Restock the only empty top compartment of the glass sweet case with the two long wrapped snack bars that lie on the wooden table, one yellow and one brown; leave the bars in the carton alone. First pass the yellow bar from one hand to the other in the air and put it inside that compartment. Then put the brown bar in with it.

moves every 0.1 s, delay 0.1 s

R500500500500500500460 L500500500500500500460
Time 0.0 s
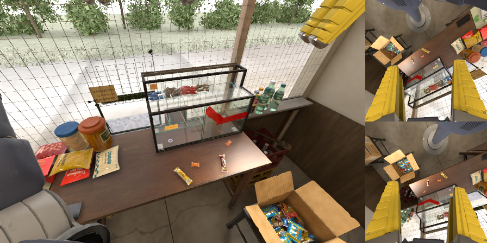C539 R554506297500600500403500522110e624476256 L483496317500600500402500522110e405473324

R498504502500502500460 L501501501500499500460
R496511504500505500460 L502503503499496499460
R493523508500509500500 L504506508497492498500
R488535512500514500500 L506509513496488497500
R486542515500517500460 L508512516495485497460
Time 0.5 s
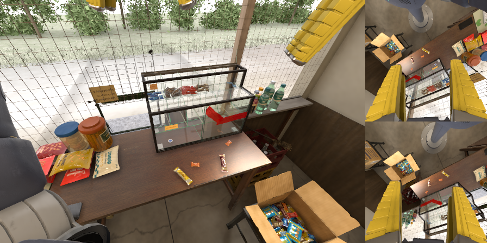C539 R551513300500600500405500533100e624479260 L484498319502600497401503513095e405474326

R485546516500519501460 L509514517495483496463
R484546516500519501471 L509514517495482495500
R484546516500519500500 L509514517494482495500
R484546516500519500500 L509514518494483496500
R484546516500519501500 L510514518494483496500
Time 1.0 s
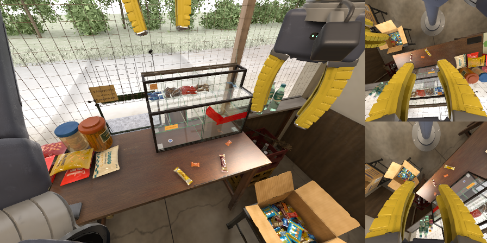C539 R543539309501600500423501564053e622491276 L489506328512599489403510480053e404483335

R485546516501519501500 L510513518495482496500
R484546516501519500500 L508513518495482496500
R484546516500519500500 L509513517495482495500
R484546516500520501500 L510514517495482495500e493515508
R485546516501520501500 L509514518494482495500e494514507
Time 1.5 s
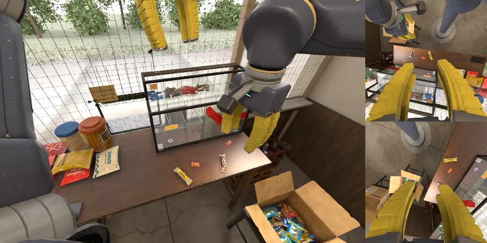C539 R534564318501600499451501587053e617506292 L494513338524596485416513447053e403492342

R485546516501519500500 L509514518494482496500
R484546516501519500500 L509514518495482496500
R484546516501519501500 L509513518495482495500
R485546516501519501500 L509513517495482495500
R485547517500519500500e485539518 L509514518495482496500
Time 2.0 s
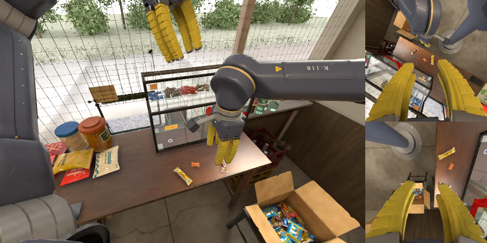C539 R525590326500600500486500599053e610524305 L499521348537592485440511421053e400500346

R484546516500519500500e484540516 L509514518495483496500
R484546516501519500500e484539514 L510514518494482495500
R485546517501519500500 L510514518495482495500
R485546517501519500500 L509513518495482496500
R485546516501520500500 L509513518495482496500
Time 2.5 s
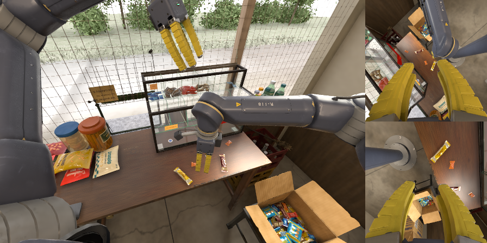C539 R516616335500600499523501597053e600546314 L505528358548587490471505404053e398508349

R485546516501520500500 L509513518495482495500
R485546516501519500500 L509514518495482495500
R485547517501519500500 L509514518495482496500
R485545517501519500500e480541501 L508513517495483496500
R485544516501518500500 L508512516495484496500e498507501
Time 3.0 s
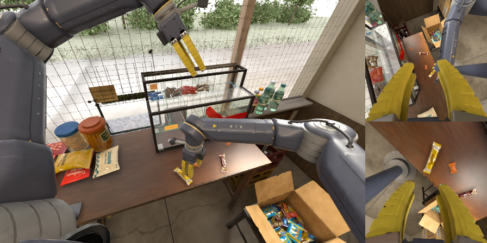C539 R507641344500600499556501583053e589566317 L510536368556583500505496400053e397515351

R488536513501515500500 L506510513496487496500e498504501
R493525509501510500500 L504506509498492498500
R497513505501506500500 L502503505499496499500
hold
R500500501
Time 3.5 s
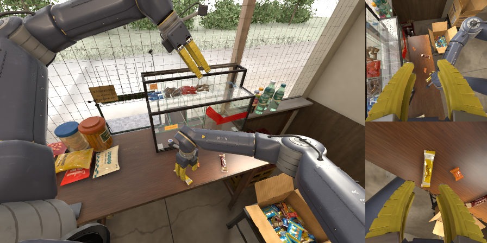C539 R502656349500600499572500569053e581581317 L512540374559580505522490403053e397517352

hold
R500500500501500500491
R500503500
R501509500
R501518501
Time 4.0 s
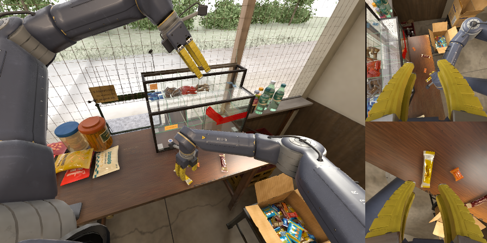C539 R502657349500600500572500569048e581581316 L512540374559580505522490403053e396517352

R501528501
R500532501
R500531500
R500524500
R500515500
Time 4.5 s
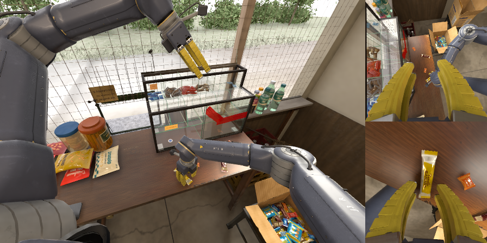C539 R503672349500600500573500569045e578590314 L512540374559580505522490403053e396517352

R500506500
R500503500500500500479
hold
hold
hold
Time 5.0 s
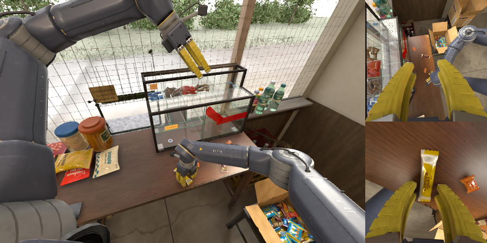C539 R503674349500600500572500569046e578592314 L512540374559580505522490403053e396517352

hold
hold
hold
hold
R500498500500500500494 L501502502499497499500
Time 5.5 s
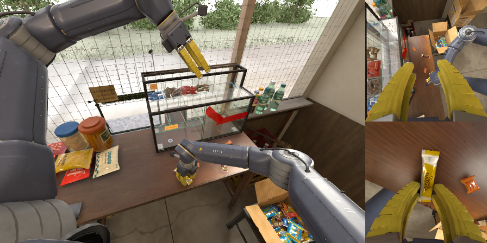C539 R503674349500600500572500569030e578592314 L512540374559580505522490403053e396517352

R501492501 L503504505499495499500
R502482505501500503500 L505507510497491498500
R505473509503500505500 L507511514496486497500
R511466516504501508500 L508513517495483496500
R514461522506501512500e536492491 L509513517495483496500
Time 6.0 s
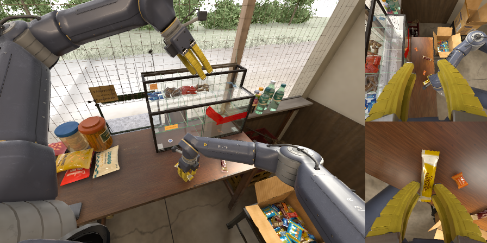C539 R504665352495600503572501569029e582589314 L515544379561578511538484409053e397519353

R519459525508500515500e542498486 L509514518495483496500
R523459526509499516500 L509514518495482496500
R525458526509499517500 L509514518495481496500
R526457524509500517500 L509514518495482496500
R526456523509500517500 L509513518495482496500
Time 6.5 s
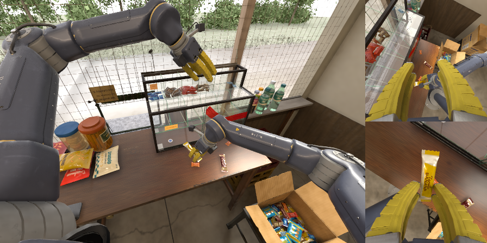C539 R516642366467593518570511570029e603586307 L519551389561576524564471429053e400522356

R526456523510499517500 L508513518494482496500
R524455523510499517500 L508513517495483496500
R523454523510499517500 L507512516496485496500
R521454523509499517500 L505509511497489497500
R518453524509499517500 L503505507498493499500
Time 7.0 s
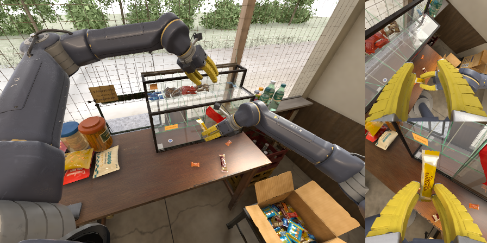C539 R529617378441574532564520574029e619587296 L524558398557574535579460454053e406525359

R514452525510499517500 L501502503
R511453526510499517500 L500500500500499500500
R507459524509499515500 L500500500
R504466520507499512500
R502477514505500508500
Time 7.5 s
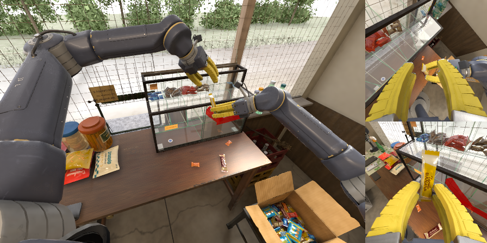C539 R535592391422548540556525579029e621588294 L524559399556574537581459459053e407526360

R501486508503500505500
R500494504
hold
hold
hold
L502503501500500500481
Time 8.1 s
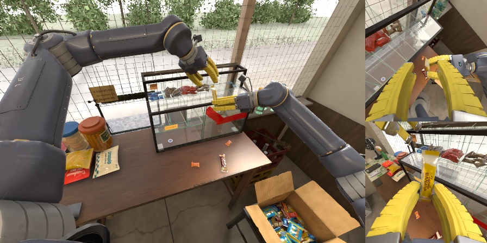C539 R536587395419541541554526580029e619589296 L524559399556574537581459459053e407526360

L505507503
L510513507
L514518509e513506506
L516521510e514507506
L515519509
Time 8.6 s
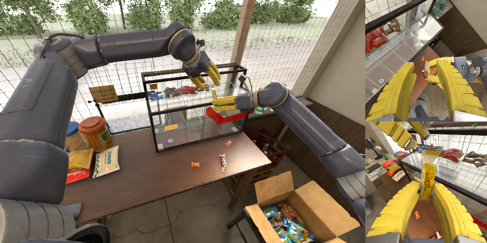C539 R536587395419542541554526580029e619589296 L528564402556574536581459459047e411528361

L510515507
L506509504
L503503502
hold
L500500500
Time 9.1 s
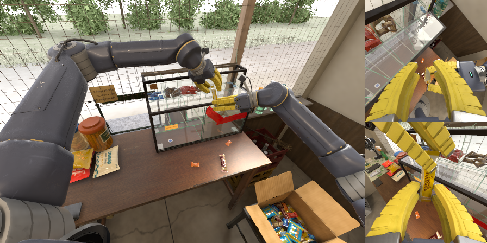C539 R536587395419541541554526580029e619589296 L533571405556574537581459459035e416531364

L500500500500500500464
hold
hold
hold
hold
hold
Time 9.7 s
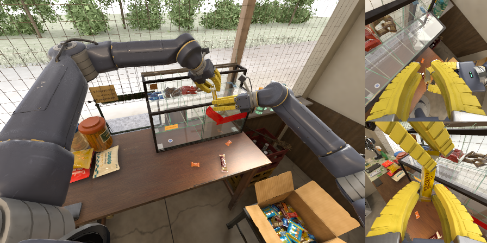C539 R536587395419541541554526580029e619589296 L533571405556574537581459459017e416531364

hold
hold
hold
hold
R500499500501500500513
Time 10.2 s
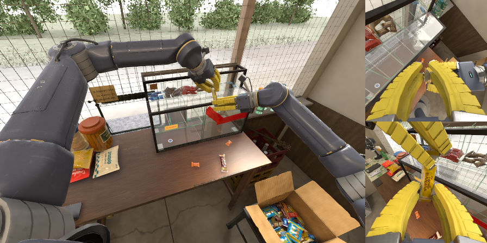C539 R536587395419542541554526580029e619589296 L533571405556574537581459459012e416531364

hold
hold
hold
hold
hold
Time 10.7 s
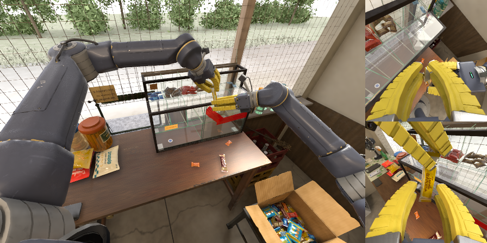C539 R536587395419541542554525580043e619589296 L533571405556574537581459459012e416531364

R503499498500500500509 L499499501
R510495494 L497498502
R522491488e514500488 L496494506501499500500
R535489481 L495489512501498501500
R543492476 L496483519502495503500
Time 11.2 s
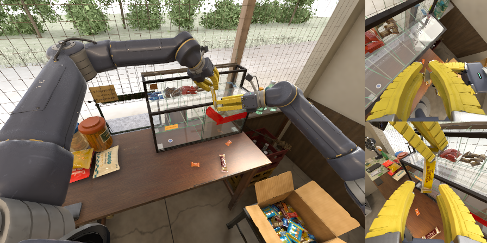C539 R543584391419541542554525580053e622589293 L532569407556574538582459459012e416531364

R547496472 L499476526504491505500
R547499471 L505470531506488506500
R548500471 L511466535507486508500
R548500471 L516465538509486509500
R548500471 L519465539512486509500
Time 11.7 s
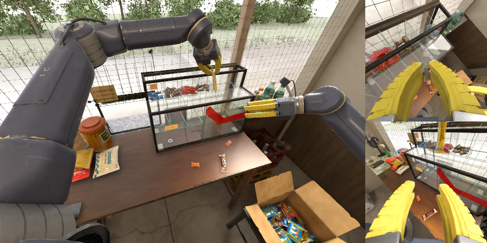C539 R569582376419541542555525580053e639588276 L534554423539575553592471472012e427519363

R547500471 L521468541514488509500
R547500471 L523471543515490509500
R548501471 L524477545517491508500
R547501472 L524484546519493506500
R539500476 L522491544518495505500
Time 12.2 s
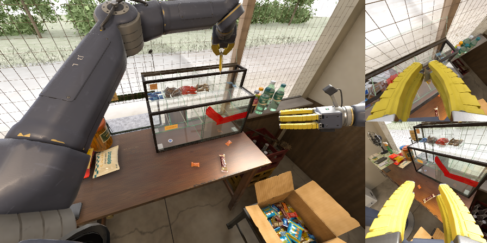C539 R595582360419541542554525580053e651586256 L546539447516563576599492486012e458509361

R527500483 L519496539516497504500
R514500491 L514499529513499502500
R505500497 L509502519510500501500
L505502511506500501500
hold
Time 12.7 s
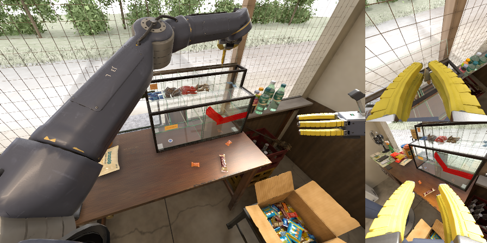C539 R605582353419541542554525580053e656584246 L553538463510545589599500489012e478517359

hold
L499499500
hold
hold
L500508502499500500500
L499519505497500500500
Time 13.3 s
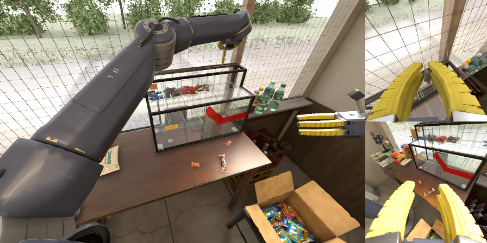C539 R605582353419541542554525580053e656584247 L554538463510544589599500489012e479518359

L499532509495500500500
L499541510494500501500
L499545511494500501500
L499543510494500501500
L498537509496500500500
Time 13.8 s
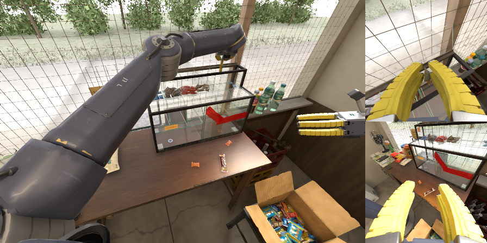C539 R605582353419541542554525580053e656584247 L553556468510552585599500489012e483529361

L499528507498500500500
L499519504
L500511502500500500512
L499505501
L500502501
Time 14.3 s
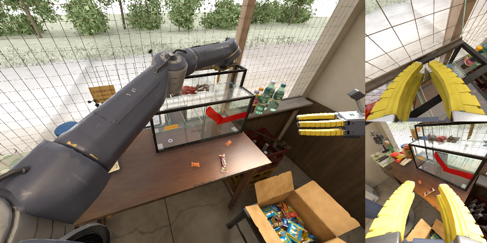C539 R605582353419541542554525580053e656584247 L553570471509556583599500489012e487538361

hold
hold
hold
hold
hold
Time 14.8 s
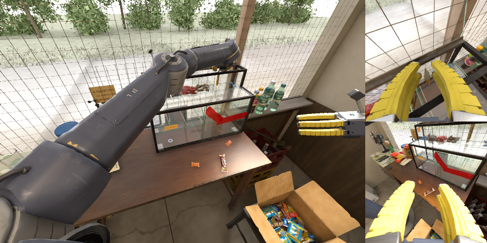C539 R605582353419541542554525580053e656584247 L553570472509556583599500489026e487538361

hold
hold
L499493497
L499485492
L498474485
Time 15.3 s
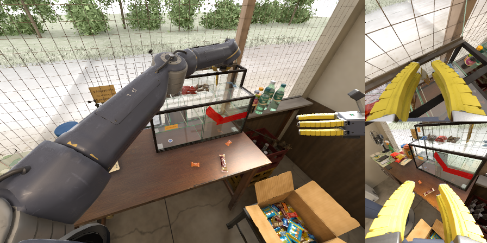C539 R605582353419541542554525580053e656584247 L553569471509556583599500489026e486537361

L499469477499500501500
L498476467498500501500e477465499
L499490459497499501526
L499505453495499502500
L501517449494499502500
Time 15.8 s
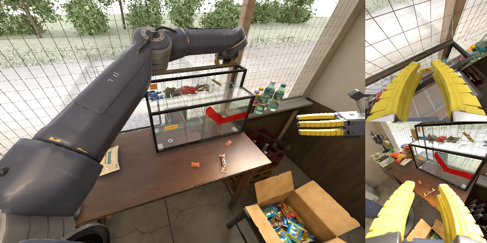C539 R605582353419541542554525580053e656584247 L552557456508557582599501489026e474521362

L503524449493498502500
L505527450492498503500
R501500500 L507530452490498503500
L508533454489498502500
L509538457488498502500
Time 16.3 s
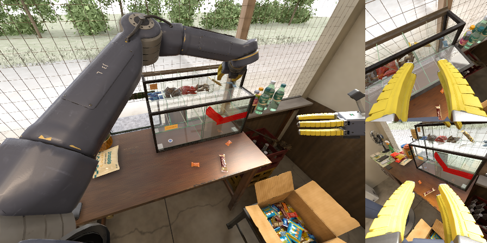C539 R605582353419541542554525580053e656584247 L554570429504567574600503492053e470515361

L509541460487499502500
L508545464486499501500
L507547467486499501500
L507549471485499501500
L506551474485499500500
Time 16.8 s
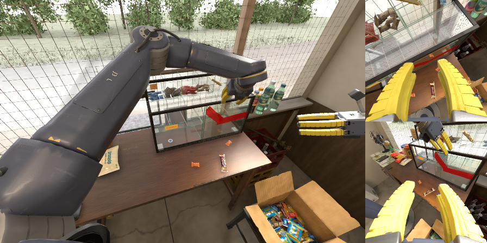C539 R606582353419541542554525580053e656584247 L558592408501582557600504493053e475523362

L503552478485499500500
L501553481485499500500
L501553483485500500500
L499554485485500500500
L497555487485500500500
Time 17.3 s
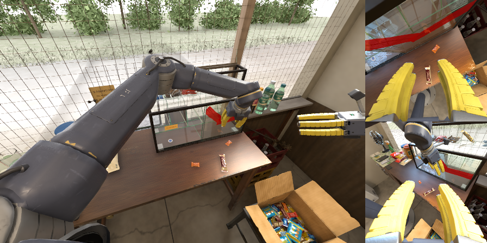C539 R606582353419541542554525580053e656584247 L560621396499595532600503494053e478543365

L496555488485500499500
L494552490486500499500
L493547492487500500500
L496535494491500500500
L498521496495500499500
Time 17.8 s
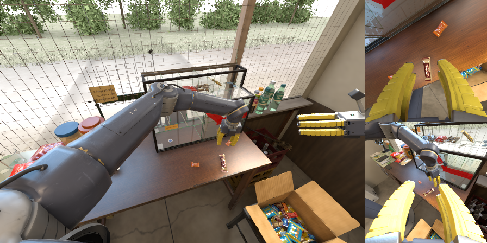C539 R606582353419541542554525580053e656584247 L557650390499600505600501494053e479565364

L499509498
L499503500
L500500500500500500500
hold
L500501500500500500491
L501506501
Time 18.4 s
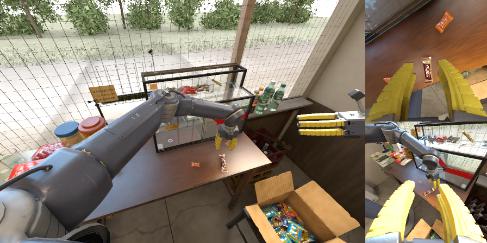C539 R606582353419541542554525580053e656584247 L557656389500600500600500494053e479569363

L501512501
L501522502
L501530502
L500532501
L500528500
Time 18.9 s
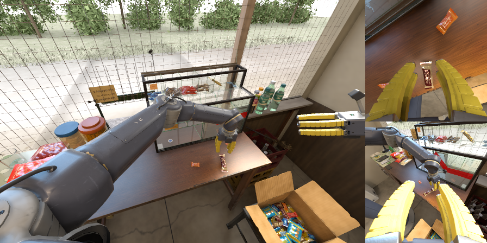C539 R606582353419541542554525580053e656584247 L557665390500600500600500494046e482575361

L500519500
L500512501
hold
hold
L500503500500500500490
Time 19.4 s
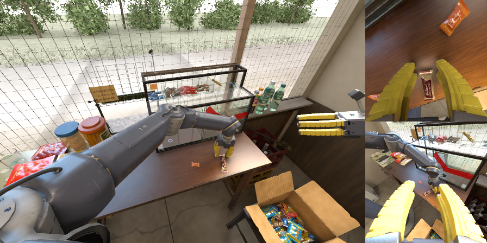C539 R606582353419541542554525580053e656584247 L557674390500600500600500494046e484582359

L500503500500500500490
L500503500500500500490
hold
L500503500500500500490
L499503500500500500490
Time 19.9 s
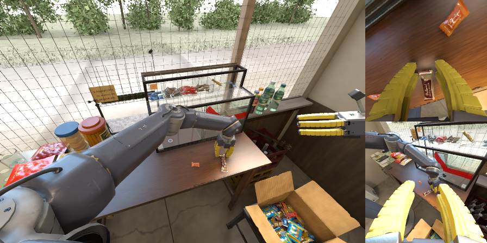C539 R606582353419541542554525580053e656584247 L558674390500600500600500494039e484582359

hold
hold
hold
L499502500500500500496
hold
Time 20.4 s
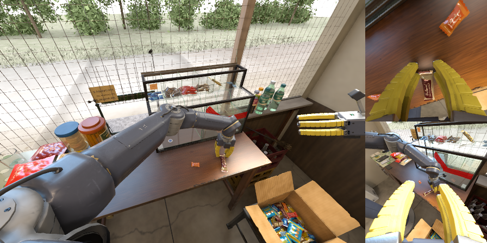C539 R606582353419541542554525580053e656584247 L558674390500600500600500494032e484582359

L500502500500500500495
hold
hold
L500497500
L499490500501500500500
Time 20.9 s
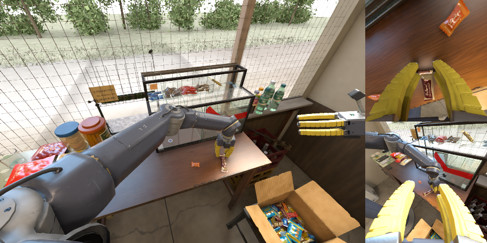C539 R606582353419541542554525580053e656584247 L558674390500600500600500494031e484582359

L499477501502499501500
L499465502503498502500
L499455503505498502500
L498449504508498503500
L497445507509497503500
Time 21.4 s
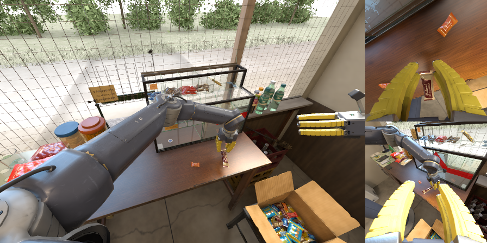C539 R606582353419541542554525580053e656584247 L557660391499600506600502496031e481571362

L497444510509497503500
L498445512510498504500
L499446514510498504500
L499446515510498503500
L498446517510498502500
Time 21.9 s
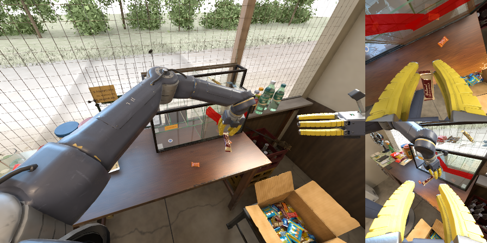C539 R606582353419541542554525580053e656584247 L556629396492597524600507501031e479547364

L499446518510499502500
L499448520510499503500
L499448522511499502500
L499448524512500501500
L498449525512500502500
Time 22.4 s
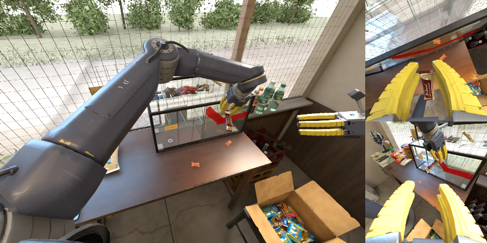C539 R606582353419541542554525580053e656584247 L555600407488590542599510505031e480528361

L499451527512500502500
L500451528512500501500
L499452530512501500500
L499453532513501500500
L499454534514501500500
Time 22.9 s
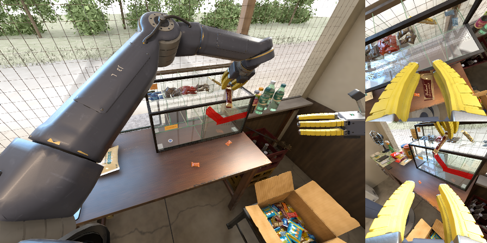C539 R606582353419541542554525580053e656584247 L554573422487578561599511507031e482514357

L499456536515502500500
L499459538515502499500
L499462541517502498500
L499465543518503498500
L498471546518503498500
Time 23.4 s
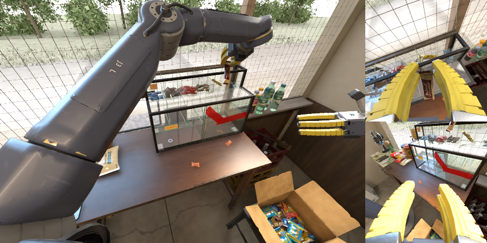C539 R606582353419541542554525580053e656584247 L553549442489559580599508507031e484510354

L498477547519503497500
L498485543518503496500
L498490537516503497500
L499495526512503498500
L501499515507502498500
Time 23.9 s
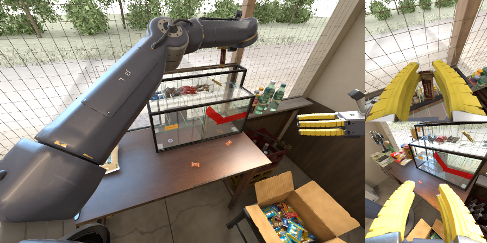C539 R606582353419541542554525580053e656584247 L552537466495532595600502504031e487519356

L500500507503501499500
hold
hold
hold
L500508501499500500500
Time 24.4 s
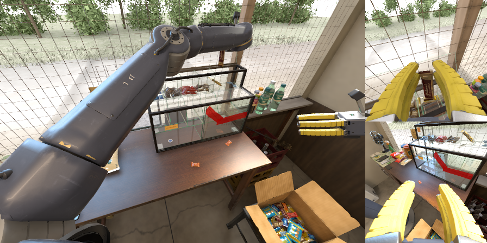C539 R606582353419541542554525580053e656584247 L552537470497526597600500503031e487522357

L501517501498500500500
L501530501496500500500
L501540501493500500500
L500546501493500500500
L501544501494500500500
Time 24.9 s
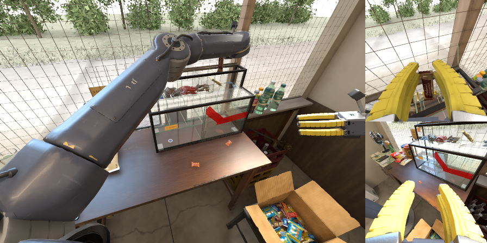C539 R606582353419541542554525580053e656584247 L552549470497532595600500503031e488527358

L500537501495500500500
L500529501
L500519500499500499500
L500511500499500500510
L500504500500500500505
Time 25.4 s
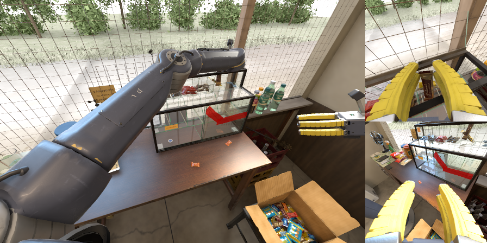C539 R606582353419541542554525580053e656584247 L552567471498539592600500503031e489536360

hold
hold
hold
hold
hold
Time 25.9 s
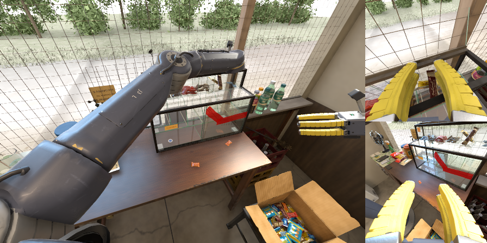C539 R606582353419541542554525580053e656584247 L552568471498539592600500503037e489537360

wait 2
L500494497
L500488492
L500478484
L500471477
L501469467
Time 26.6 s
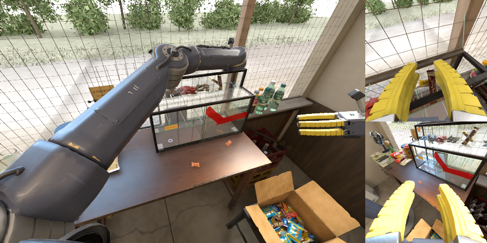C539 R606582353419541542554525580053e656584247 L552563467498538592600500503037e485531360

L501473459499500500532
L501480457e486462492
L501487460
L501492470
L500496481
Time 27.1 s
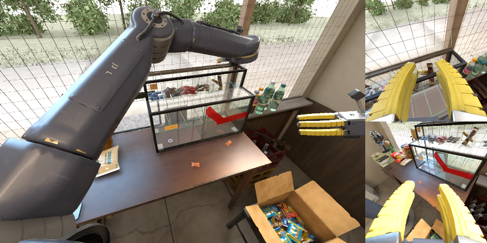C539 R606582353419541542554525580053e656584247 L553550446498538592600500502052e476511357

L500499491
hold
hold
hold
hold
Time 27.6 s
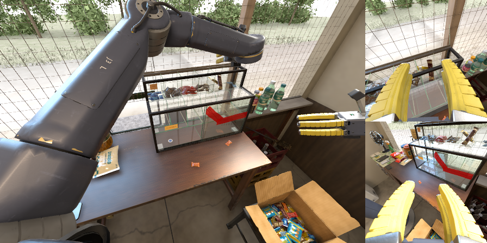C539 R606582353419541542554525580053e656584247 L553549441498539592600500502071e475508356

hold
hold
hold
hold
hold
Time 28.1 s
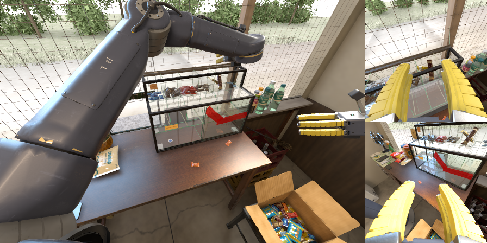C539 R606582353419541542554525580053e656584247 L553549441498539592600500502071e475508356

done
